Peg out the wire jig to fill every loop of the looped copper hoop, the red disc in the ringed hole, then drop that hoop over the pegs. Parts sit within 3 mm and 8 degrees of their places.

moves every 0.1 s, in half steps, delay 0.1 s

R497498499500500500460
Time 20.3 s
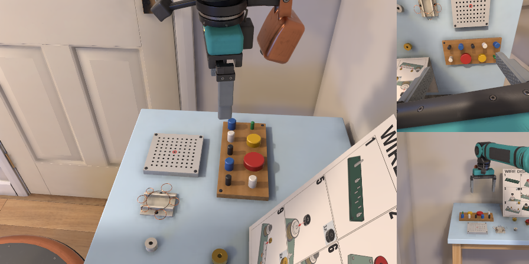C542 R506584371500600500495500600110

R502504499500492500460
R510512499500480500460
R516520499500468500468
R520526498500460500500
R522528497500456500500
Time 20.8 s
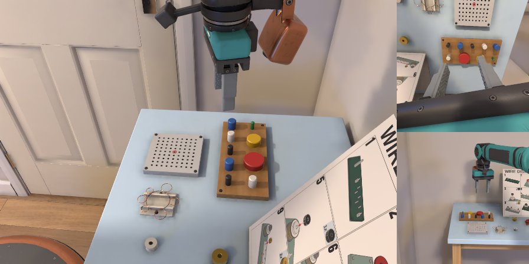C542 R508585371500600500485500599051

R522530497500454500500
R520530498500454500500
R520530498500454500500
R520530498502454499500
R520530498502454499500
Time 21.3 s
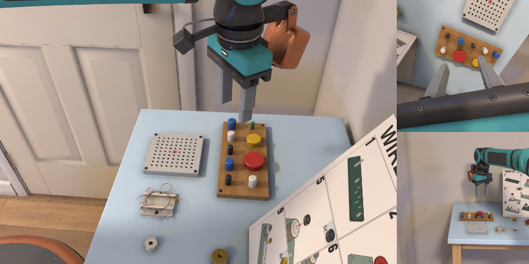C542 R513593370499600500451500587051

R520530498502454499500
R518532498499454498500
R518532498500454500500
R516534499500454500500
R516534499500454500500
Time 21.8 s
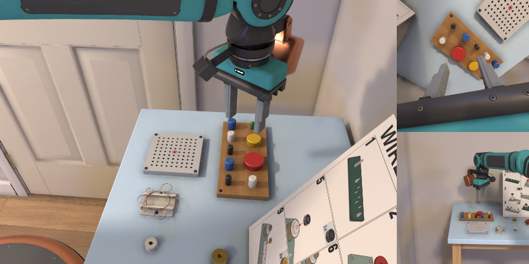C542 R518600370500600500424500565051

R515534500500454500500
R514532498500454500500
R514534498500454500500
R512536498500454500500
R510536499500454500500
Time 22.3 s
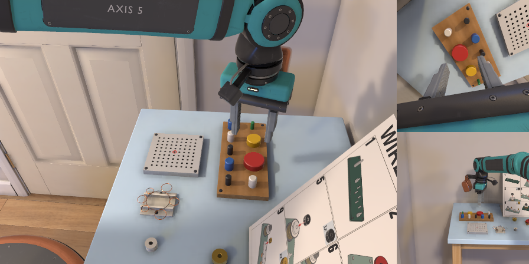C542 R521608370499600500407500536051

R508538500501464497500
R504538499502478499500
R501532497500490500500
R499518498500496500500
R499506498
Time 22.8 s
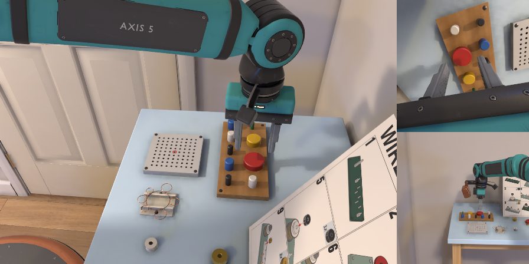C542 R523616370500600500401500517051

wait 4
R497496499
hold
hold
R497496499
hold
hold
hold
R500510500
R500524500
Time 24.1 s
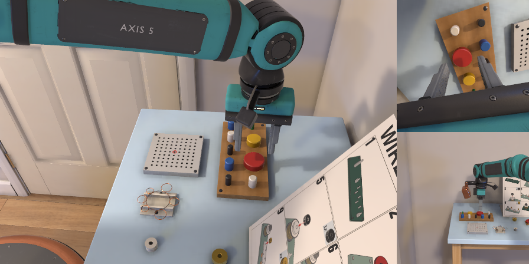C542 R523616370500600500401500516051

R500536500
R500542500
R500538500
R500530500
R497518499
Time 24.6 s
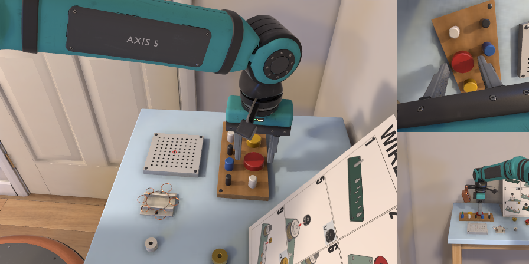C542 R523622370500600500401500516051

R497506499
hold
hold
R499498498499500498483
hold
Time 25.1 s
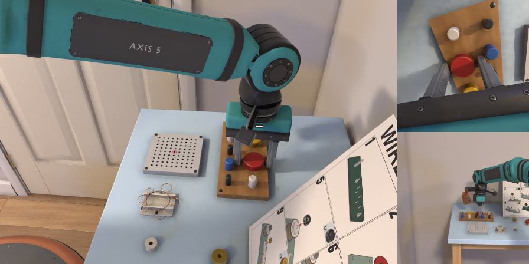C542 R523626370500600500401500516051

hold
hold
R497492499
R497480499
R496464501
R492448502
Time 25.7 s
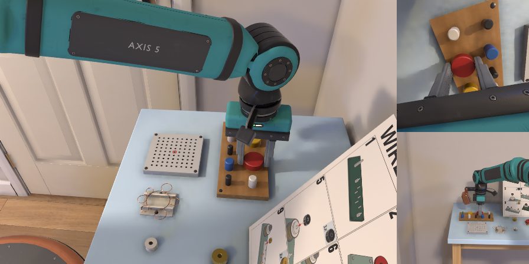C542 R523625370500600500401500516040

R478444505501498502500
R459450509
R433464514
R407478523500498500500
R387490527500496500500
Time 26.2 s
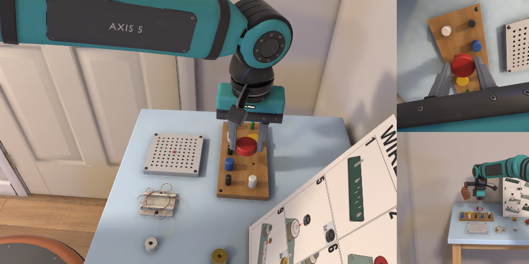C542 R517615372500600500401500516040

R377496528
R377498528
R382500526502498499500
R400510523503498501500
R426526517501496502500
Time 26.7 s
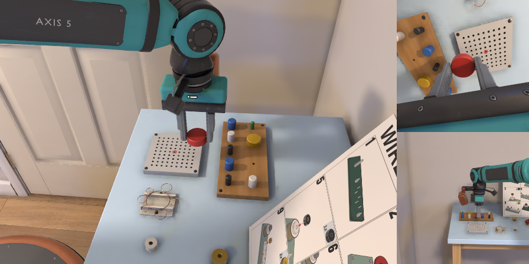C542 R495614377500600499401500514040

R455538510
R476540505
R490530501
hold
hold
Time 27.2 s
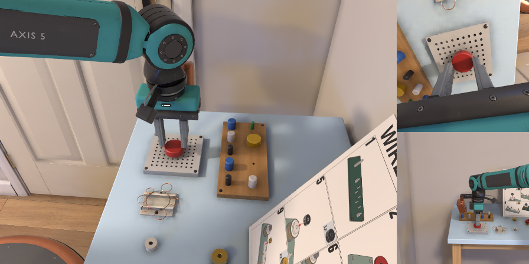C542 R483621380500600499401500512034

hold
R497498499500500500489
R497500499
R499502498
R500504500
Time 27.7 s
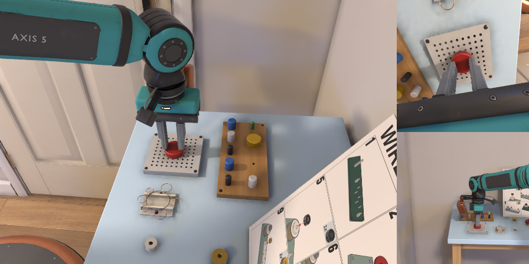C542 R483622380500600499401500512023

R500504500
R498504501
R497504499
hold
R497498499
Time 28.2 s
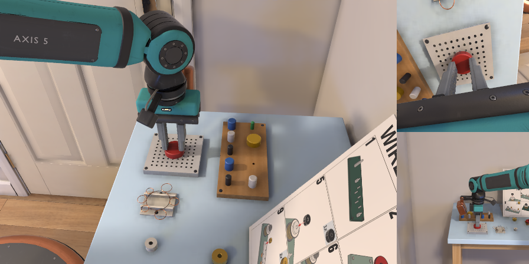C542 R483623380500600499401500512023

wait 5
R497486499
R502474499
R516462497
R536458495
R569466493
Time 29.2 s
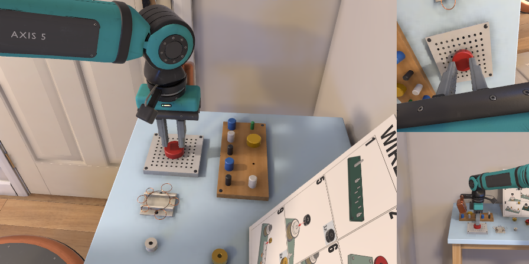C542 R483621380500600499401500512023

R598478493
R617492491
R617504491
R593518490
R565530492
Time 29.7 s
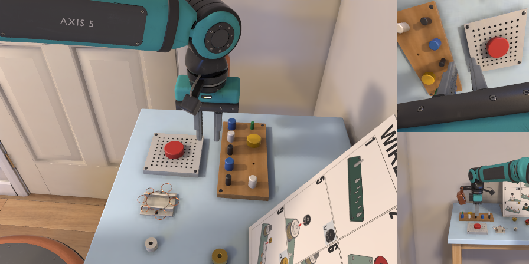C542 R503616379499600500401499512023

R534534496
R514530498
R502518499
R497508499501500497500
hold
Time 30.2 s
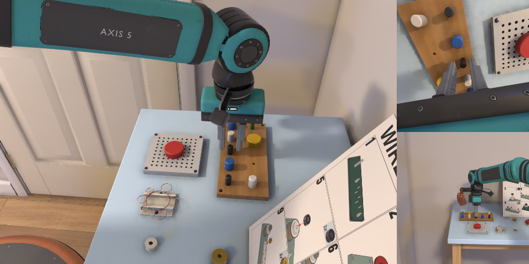C542 R512622378499600499401499512023

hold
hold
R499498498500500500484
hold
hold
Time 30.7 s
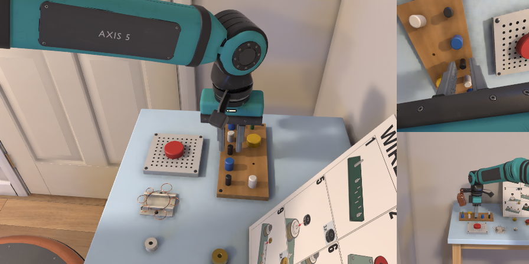C542 R512623378500600500401500512022

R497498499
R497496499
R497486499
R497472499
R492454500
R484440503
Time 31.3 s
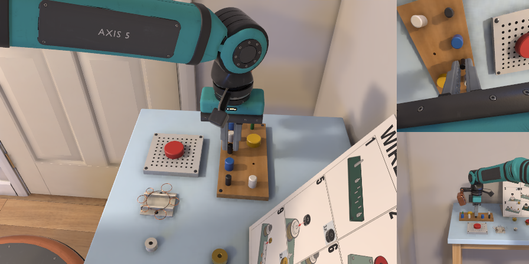C542 R512621378500600500401500512010

R463444507
R439458513
R408476520
R386488525
R377496528
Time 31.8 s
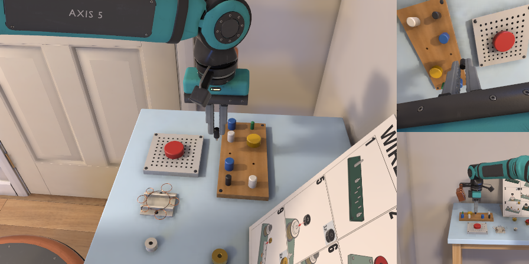C542 R505613379500600500401500512010

R381502527
R404516521
R431532513
R461540508
R482538503
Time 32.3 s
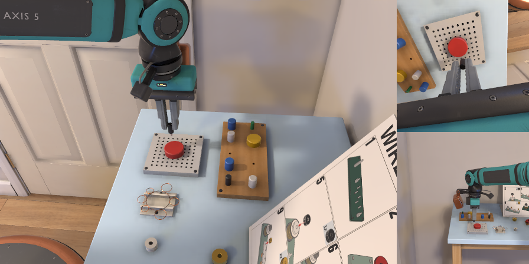C542 R481614385500600500401500512010

R494524500
hold
R497502499
hold
hold
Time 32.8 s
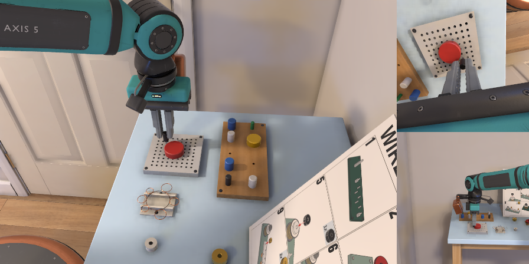C542 R479620386500600500401500512010

hold
R499502498
R499504498
R499506498
R499506498
R499508498
R497510499
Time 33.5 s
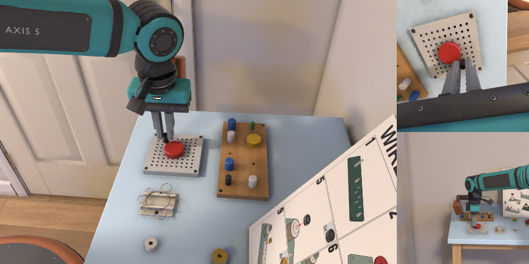C542 R479621386500600500401500512010

R497512499
R497510499
hold
hold
hold
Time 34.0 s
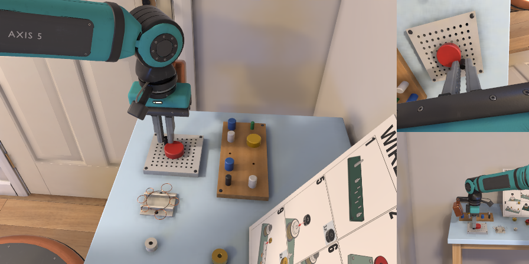C542 R479623386500600500401500512010

R497500499500500500510
R497500499500500500506
hold
hold
R500492500
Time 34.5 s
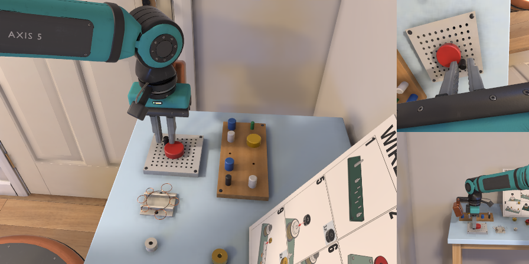C542 R479623385500600500401500512016

R500482500
R506470500
R515462500
R540462500
R570470503
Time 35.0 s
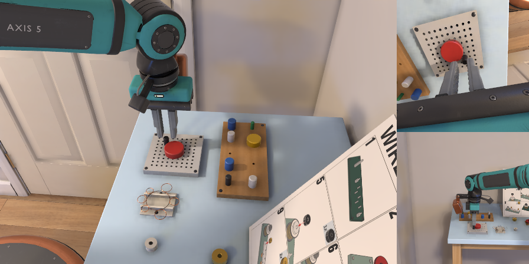C542 R481619386500600500401500512016

R596482506
R613490507
R615498506500500500510
R613504507
R592516505
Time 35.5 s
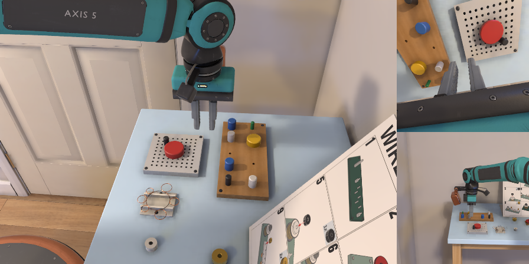C542 R502616387499600500401499512026

R566526503499500498500
R536532501
R515530500
R504524499
hold
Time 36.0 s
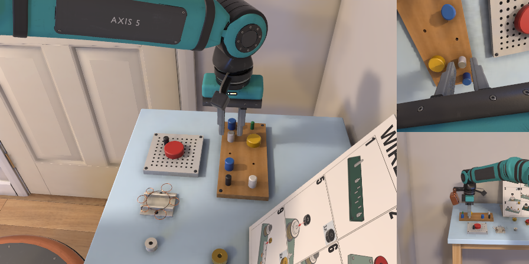C542 R513621388500600500401500512026

hold
hold
hold
R497498499500500500483
hold
R499498498
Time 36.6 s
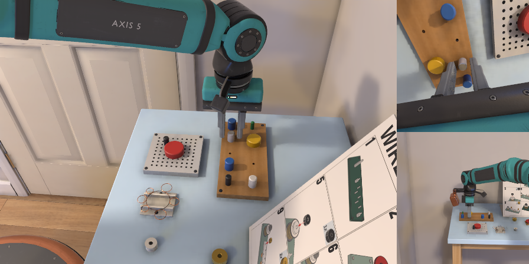C542 R513623388500600500401500512015

hold
R499492498
R497482499500500500495
R495466497
R493450498
R482444495
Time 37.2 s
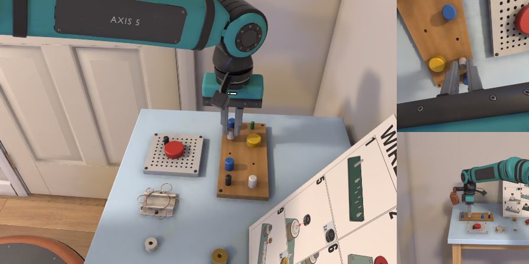C542 R513620388500600499401500512014

R464448492
R440462487
R413478483
R393488479
R382494478
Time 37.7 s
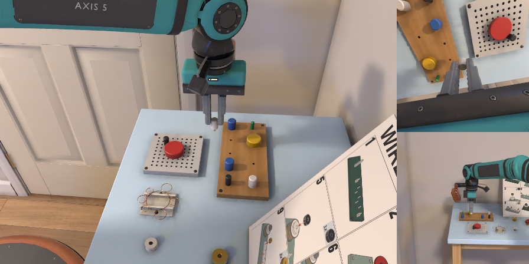C542 R502612386500600500401500512014

R382498476
R387502479
R404512482
R431526486
R460536492
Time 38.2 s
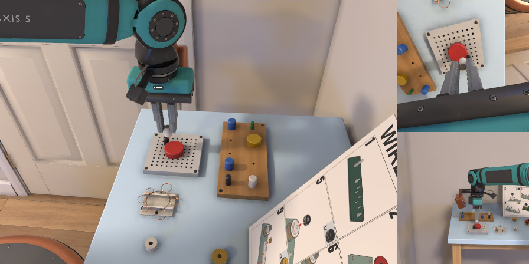C542 R479613382500600500401500512014

R480538496
R491530499
hold
hold
hold
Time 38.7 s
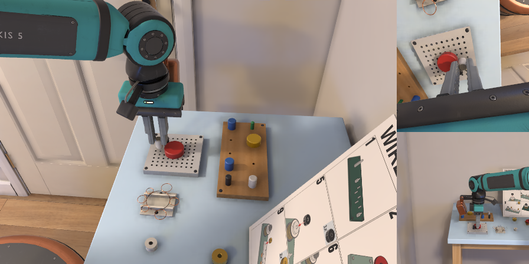C542 R476620381500600499401500512014

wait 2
R499502498
R499504498
R499506498
R498506501
R498508501
R497510499
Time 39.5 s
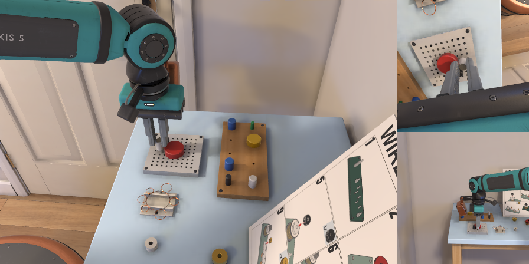C542 R476621381500600500401500512014

R497512499
R497510499
hold
hold
hold
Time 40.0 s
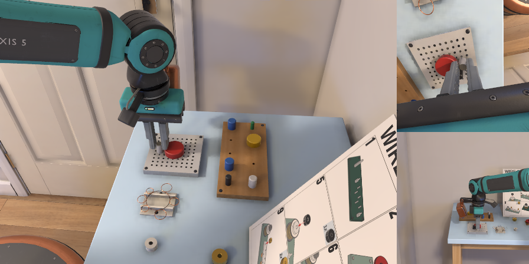C542 R476623381500600500401500512014

R497500499500500500510
R497500499500500500506
hold
hold
R497496499
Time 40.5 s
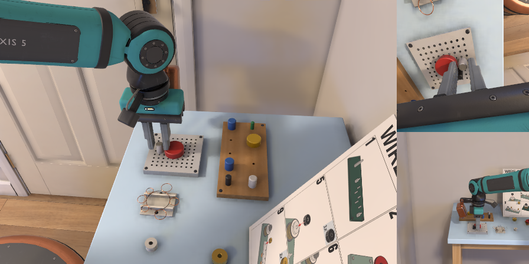C542 R476623381500600500401500512020

R497486499
R502474499
R514462506500496500500
R536458514500492500500
R568468529500486500500
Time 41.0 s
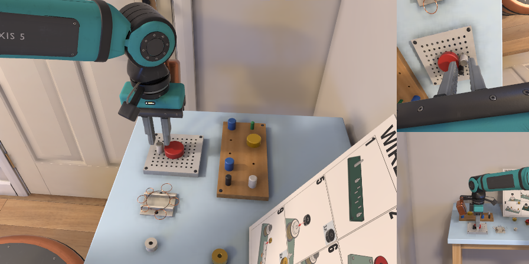C542 R476620381500600500401500512020

R595480542500482500509
R614492550500480500500
R622496554500478500500
R621500553500478500500
R613504549500478500500
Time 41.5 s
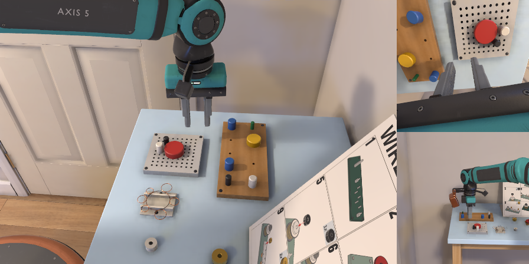C542 R498616391499600499400499497029

R591518537501482497500
R563530527501486497500
R533534513
R514530504
R502520499
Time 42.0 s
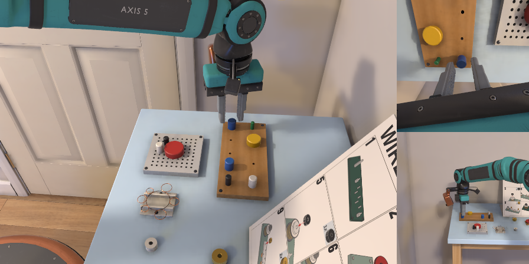C542 R514621398500600500401500487029

hold
hold
hold
hold
R499496498500500500482
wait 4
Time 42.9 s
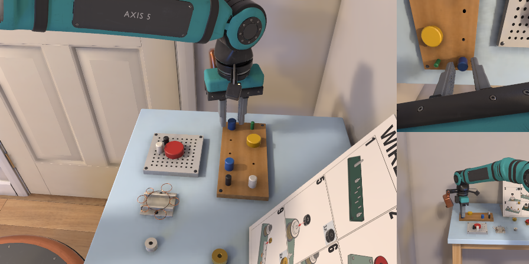C542 R514623398500600500401500486029

hold
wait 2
R497492499
R497482499
R497464497
R492448496
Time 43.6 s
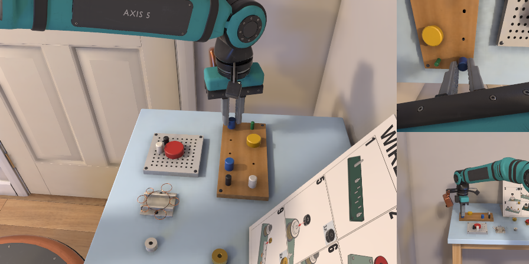C542 R514622398500600500401500486017

R481442491
R462450485
R438464475
R412478467
R395490459
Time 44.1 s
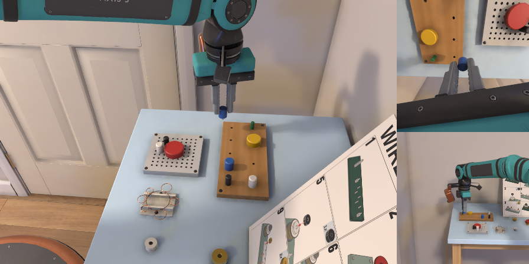C542 R507612395500600500401500486017

R391498458
R405510463
R428526472
R457536482
R479540492
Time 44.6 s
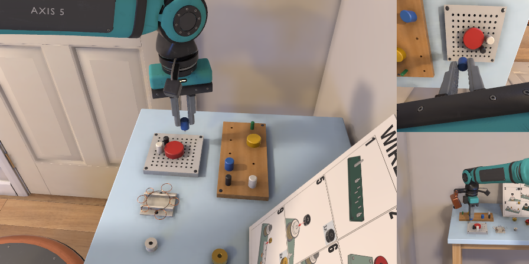C542 R489614388501600500401501486017

R491530497
hold
hold
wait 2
R499498498
R499500498
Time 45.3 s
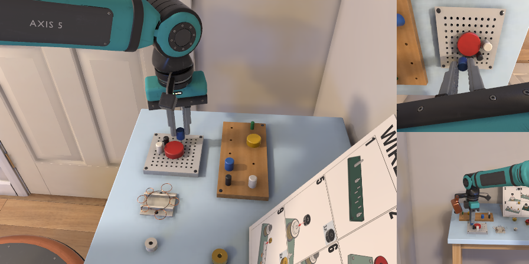C542 R487620387500600500401500486017

R499504498
R499506498
R499508498
R497508499
R497510499
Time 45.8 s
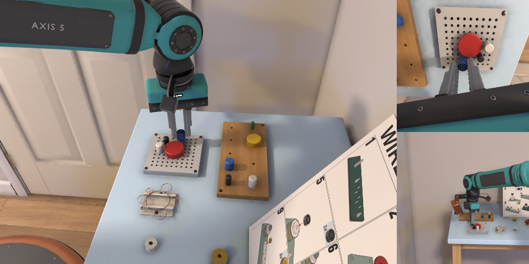C542 R487621387500600500401500486017

R497512499
R497510499
hold
hold
hold
R499498498500500500510
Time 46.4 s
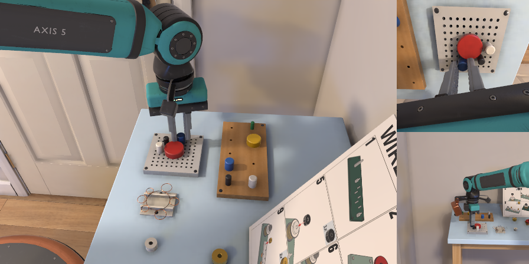C542 R487623387500600500401500486017

R499498498500500500506
hold
hold
R497492499
R497482499
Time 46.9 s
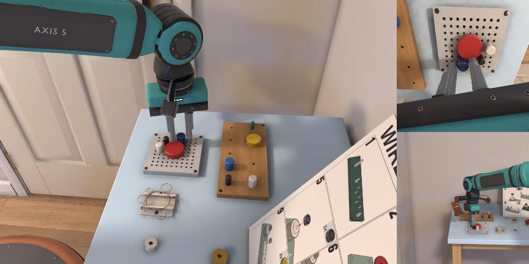C542 R487623387500600500401500486023

R502470493
R511460482
R528462462
R547470437
R564482415
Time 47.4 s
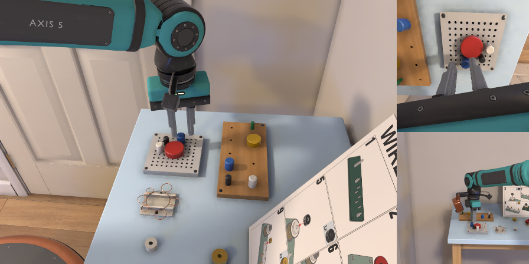C542 R488619386500600500401500486023

R572492402
R574498402
R573504404
R562514418
R544524440
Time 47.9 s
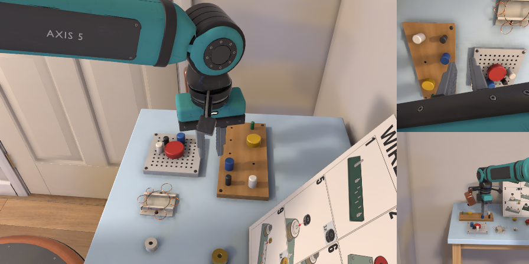C542 R503616366500600500401500486023

R526532463
R511532482
R502524493
R499514498
hold
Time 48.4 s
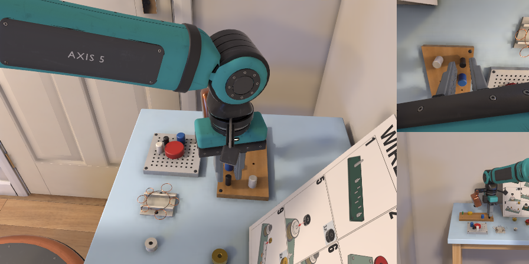C542 R510622358500600500401500486023

hold
hold
hold
R498498501500500500484
hold
hold
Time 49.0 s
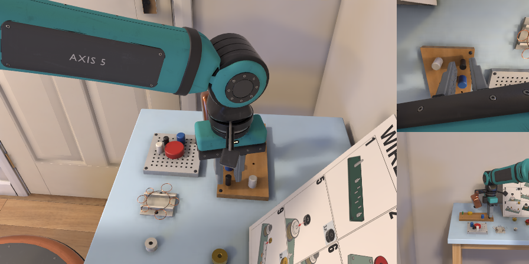C542 R510623358500600500401500486018

hold
R499490498
R499478498
R496462501
R489444505
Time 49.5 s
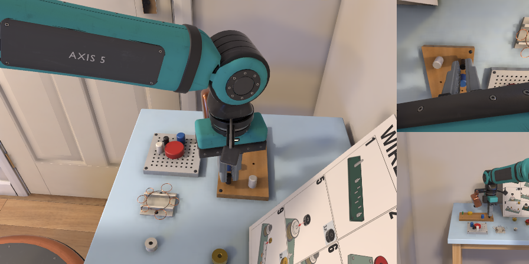C542 R510622358500600500401500486010

R473440515
R451450526
R425470540
R401484552
R387494560
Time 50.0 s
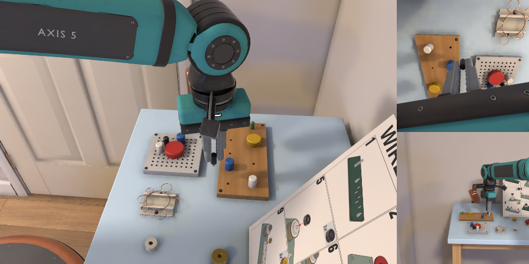C542 R501612363500600499401500486010

R382496564
R396508555
R419524542
R448538527
R473542515
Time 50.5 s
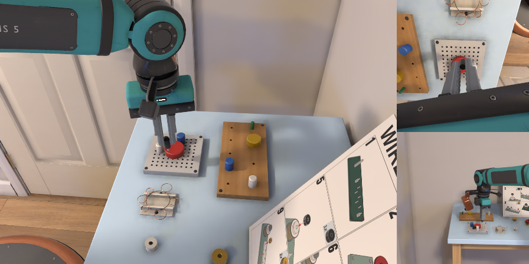C542 R480614374501600499401500486010

R487534506
hold
hold
hold
R499498498
hold
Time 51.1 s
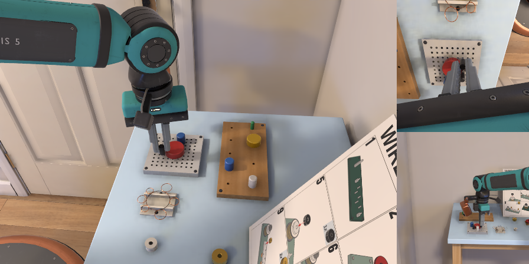C542 R478620376500600500401500486010

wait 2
R499498498
R499500498
hold
R497504499
R497504499
R497508499
R497510499
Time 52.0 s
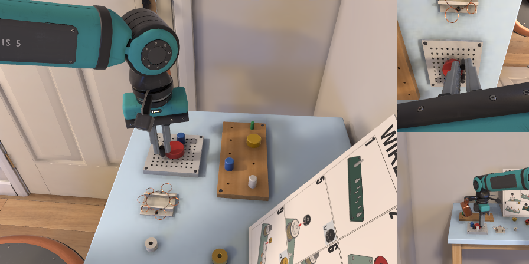C542 R478620375500600500401500486010

R497512499
R497512499
hold
hold
hold
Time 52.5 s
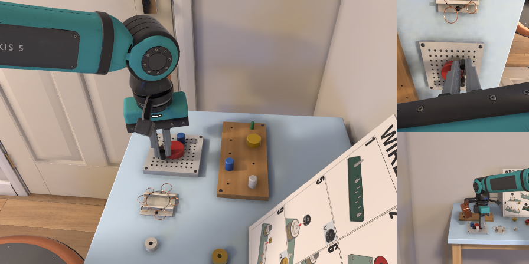C542 R478623375500600500401500486010

hold
R499498498500498500510
R499498498500498500506
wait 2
R498492501
R498484501
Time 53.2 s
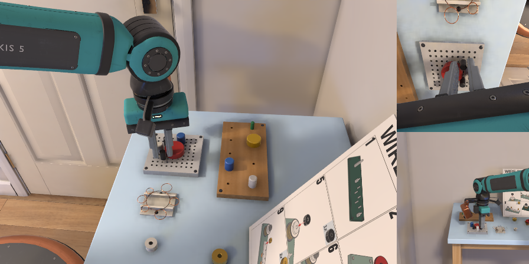C542 R478623375500600500401500486016

R504472499
R515462495
R539462490
R568470483
R592482478
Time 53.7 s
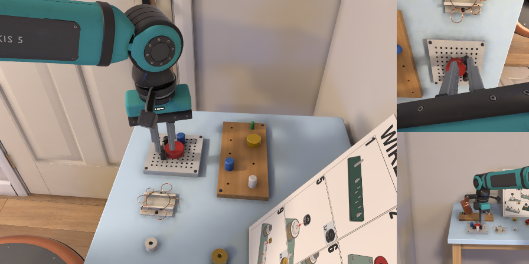C542 R480618375500600500401500486016

R609490474
R613498473500500500513
R609504474
R590514478
R562526483
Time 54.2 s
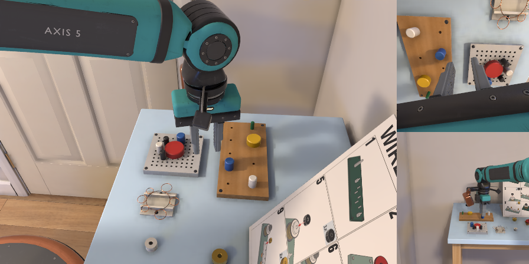C542 R502616370499600500401499486029

R534532489
R515530495
R504522499
R499512498
hold
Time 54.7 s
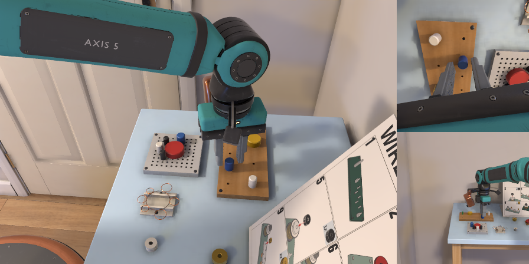C542 R511622368500600500401500486029

hold
hold
R498498501500500500482
hold
R497498499
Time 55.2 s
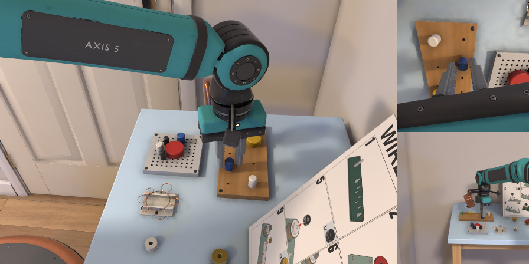C542 R511623368500600500401500486017

hold
hold
R499488498499500498494
R497476499
R496458499
R490448501
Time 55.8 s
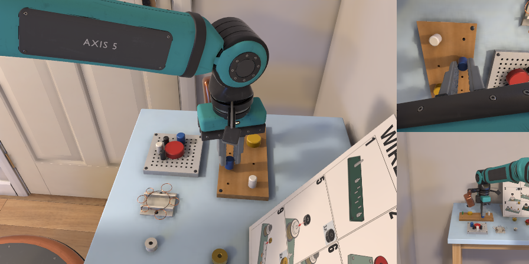C542 R511621368500600500401500486017

R476446503
R456454507
R428470512
R406484514
R396494516
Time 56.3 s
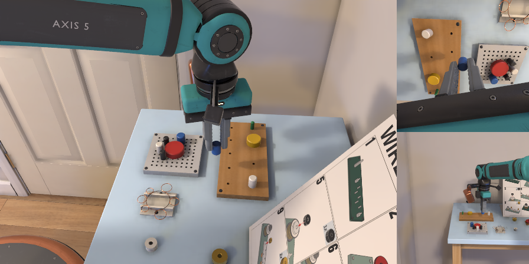C542 R504612369501600499401501485017

R398504515501500502500
R422520512
R448534508
R472538504
R486534502
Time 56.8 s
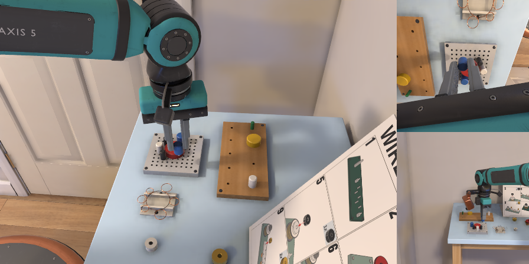C542 R486616372500600499401500486017

R494520500
R497510499
hold
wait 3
R500500500
R500504500
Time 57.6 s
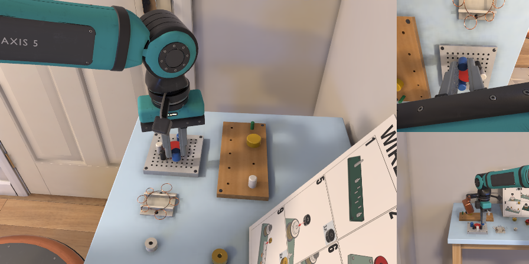C542 R485620372500600500401500486017

R500506500
R497506499
R497508499
R497512499
R499512498
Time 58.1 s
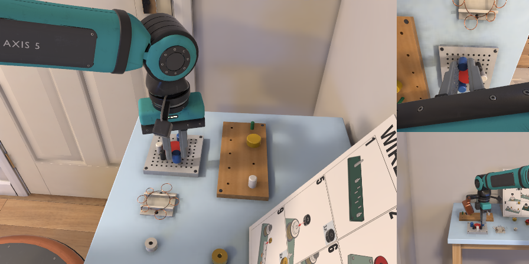C542 R485621372500600500401500486017

R499510498
hold
hold
hold
R498500501500500500510
R498500501500500500506
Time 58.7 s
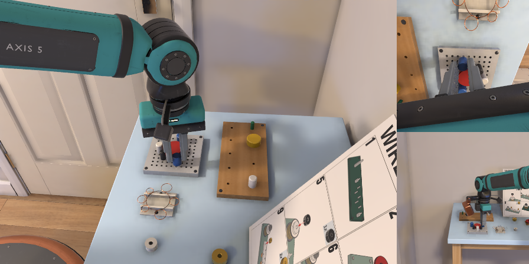C542 R485623372500600500401500486017

hold
hold
R497492499
R499482498
R507468496499502498500
R520460490499506498500
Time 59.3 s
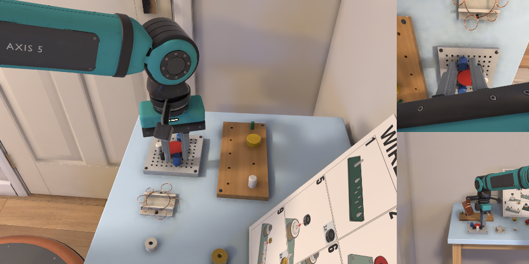C542 R485622372500600500401500486023

R544460480500512500500
R575472466500516500500
R599484455500520500503
R614492448500522500500
R616498447500524500500
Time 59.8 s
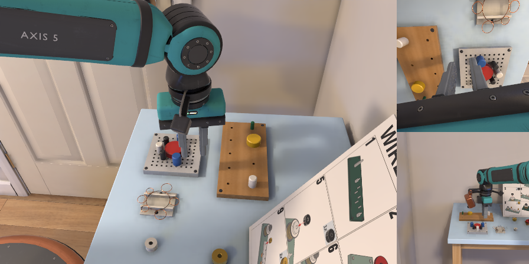C542 R494616369500600500400500492023

R614502448499522498500
R597512455499520498500
R571524465499516498500
R542532481
R518534490499506498500
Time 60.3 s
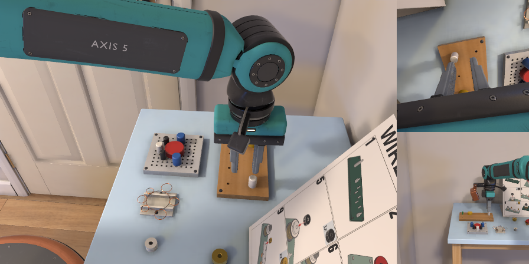C542 R518618358499600500400499510026

R505526496
hold
hold
hold
hold
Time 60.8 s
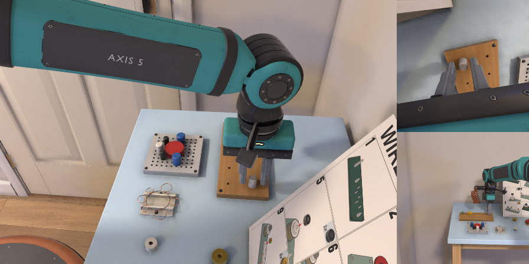C542 R521623357500600500401500512026

R498498501500500500483
hold
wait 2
R497492499
R497482499500500500495
R496466499
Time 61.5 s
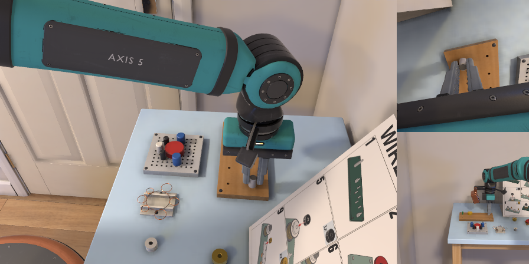C542 R521623357500600500401500512014

R494452502
R486446509
R470450520
R451460536
R430476551
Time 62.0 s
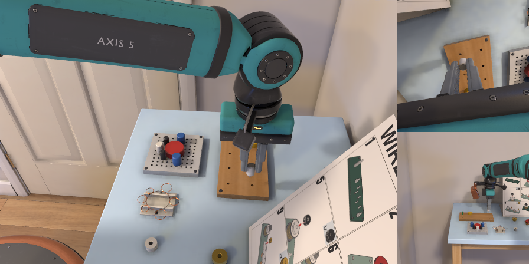C542 R520616358500600500401500512014

R413490563
R404496569
R402500570
R408502566
R423512555
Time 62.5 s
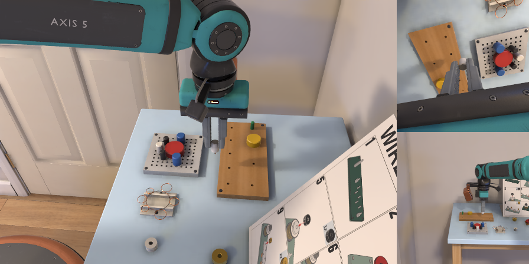C542 R502612371500600499401501512014

R443528541
R465536523
R484538509
R492528502
hold
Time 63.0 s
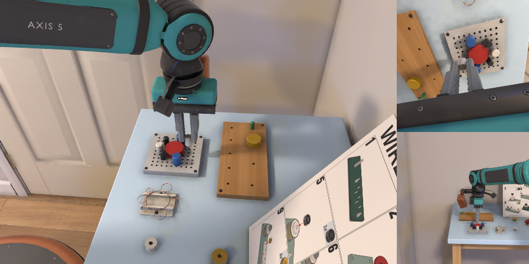C542 R491617379500600499401500512014

R498504501
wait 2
R499498498
R499500498
R499502498
R497504499
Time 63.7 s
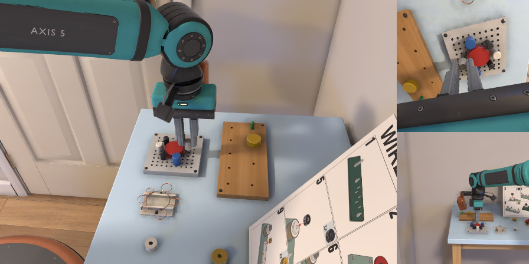C542 R491620379500600500401500512014

R497506499
R497508499
R497512499
R497514499
R497510499
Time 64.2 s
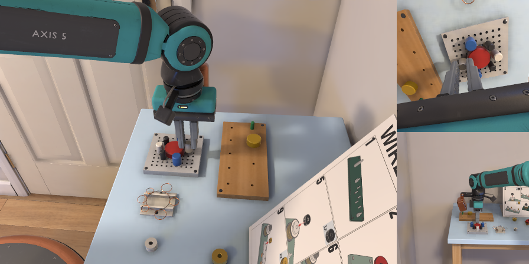C542 R491621379500600500401500512014

hold
hold
hold
R497500499500500500510
R497500499500500500506
hold
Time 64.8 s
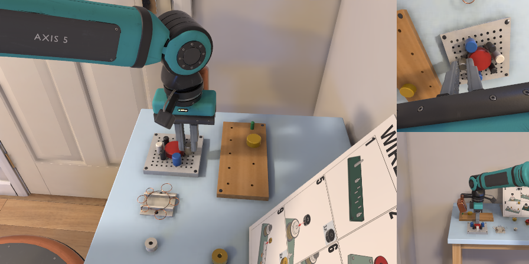C542 R491623379500600500401500512017

hold
R500492500
R500482500
R495468491
R489460478
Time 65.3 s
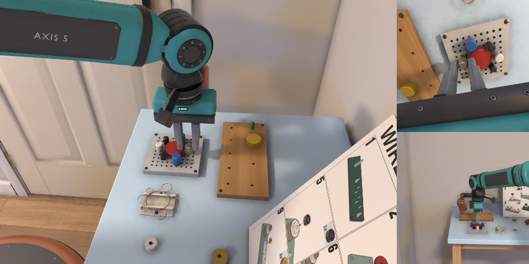C542 R491622379500600500401500512020

R478460455
R464472425
R453484402500500500540
R446492387500500500540
R449502390500500500540
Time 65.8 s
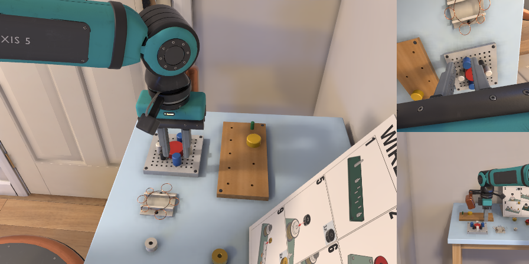C542 R485616366500600500401500512038

R455516403498500501540
R465530427498500501524
R478538457
R489534478
hold
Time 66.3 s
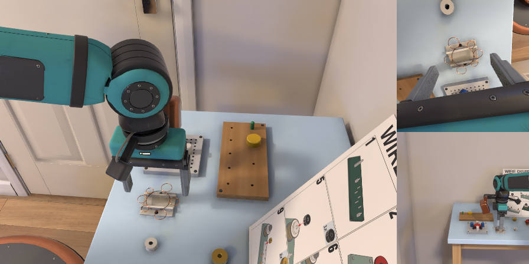C542 R477621350500600500401500512092

hold
hold
hold
R498510501
R497520499
R497526499
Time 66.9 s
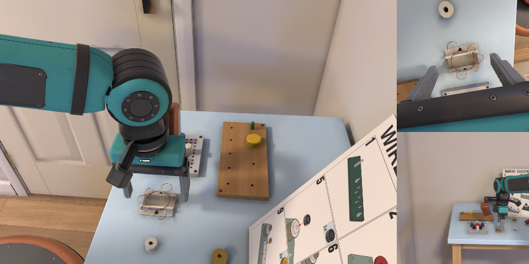C542 R477624349500600500401500512092

R497522499
hold
R500504500
hold
R500500500500500500481
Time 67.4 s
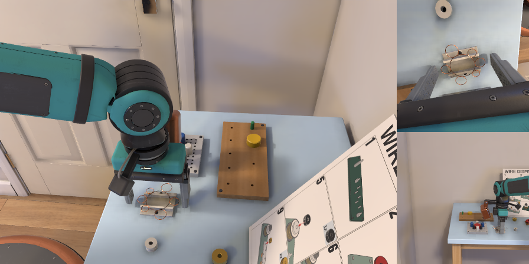C542 R477627349500600500401500512092

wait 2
R497498499
R497496499
R497486499
R498472501
R500454508
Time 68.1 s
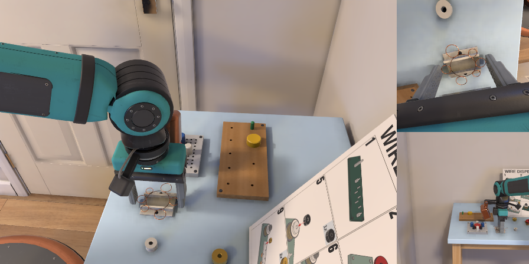C542 R477627349500600500401500512077

R502444520
R508452546
R512466574
R519484601
R522494617
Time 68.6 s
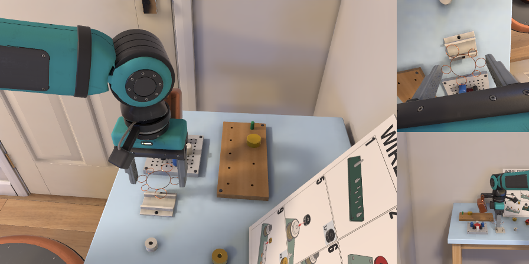C542 R478618356500600499401500512077

R521502615
R519506603
R512514574
R507520544
R502516518
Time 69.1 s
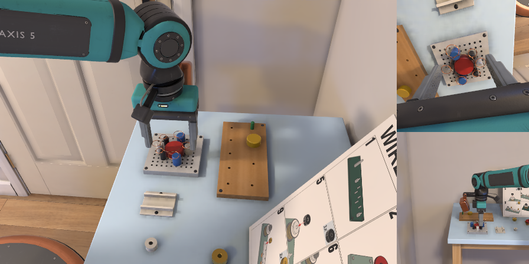C542 R483619378500600499401500512077

hold
R498502501
hold
hold
hold
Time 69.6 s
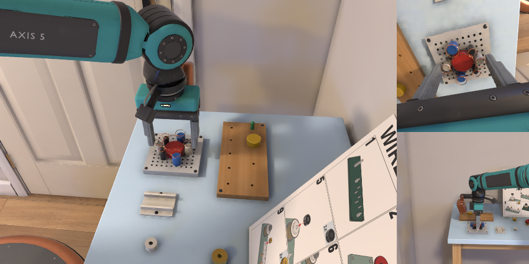C542 R483621380500600499401500512077

hold
R500500500
R500502500
R499504498
R497504499
R497502499
R497502499
hold
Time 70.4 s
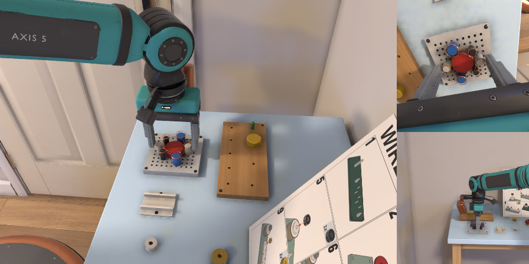C542 R483622380500600499401500512077

R497502499
R498502501
R498504501
R498506501
R497506499
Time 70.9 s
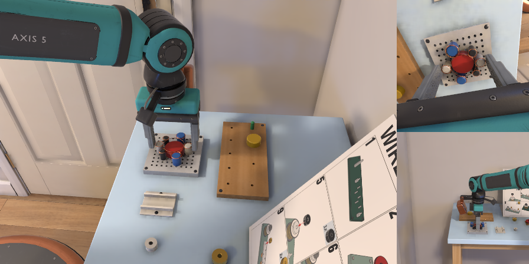C542 R483623380500600499401500512077

hold
hold
hold
hold
hold
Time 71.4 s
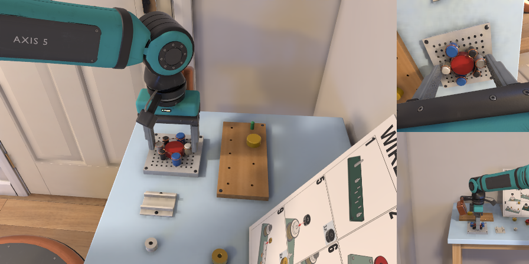C542 R483624380500600499401500512077

R500502500
R500508500
R500510500
R497508499
R497508499
R497508499
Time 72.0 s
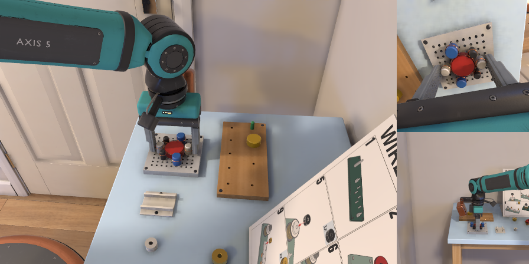C542 R483625380500600499401500512077

hold
hold
hold
R497498499500500500513
hold
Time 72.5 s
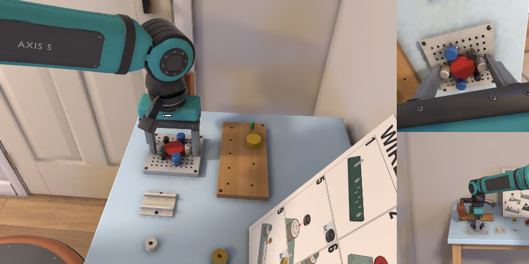C542 R483627380500600499401500512077

hold
hold
hold
R499488498
R499478498
R497460499
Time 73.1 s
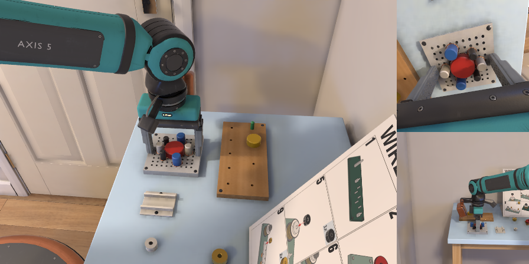C542 R483626380500600499401500512090

R498442501
R498420501
R500402500
R497396499
R497398499
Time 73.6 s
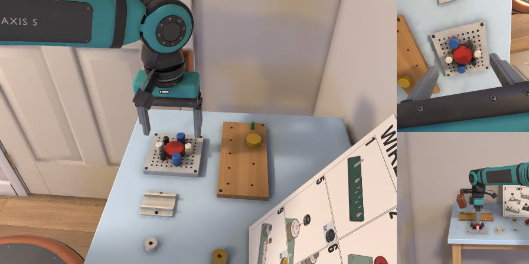C542 R483611380500600499401500512090

R497414499
R499436498
R500462500
hold
R498492501
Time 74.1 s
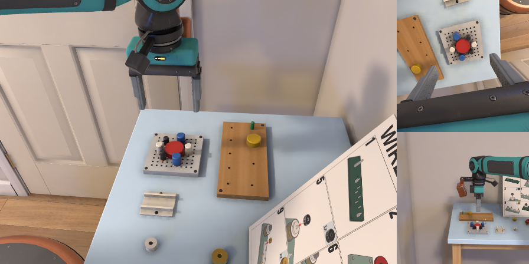C542 R483597380500600499401500512090

R497496499
hold
hold
hold
hold
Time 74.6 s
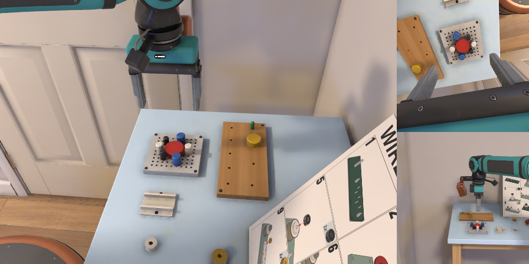C542 R483597380500600499401500512090

hold
hold
hold
hold
hold
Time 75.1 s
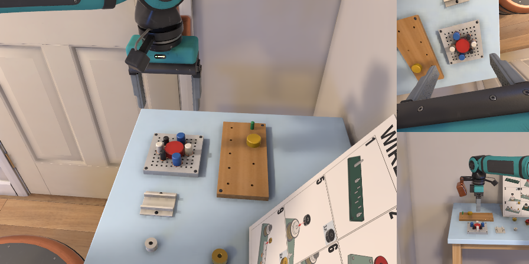C542 R483597380500600499401500512090

done
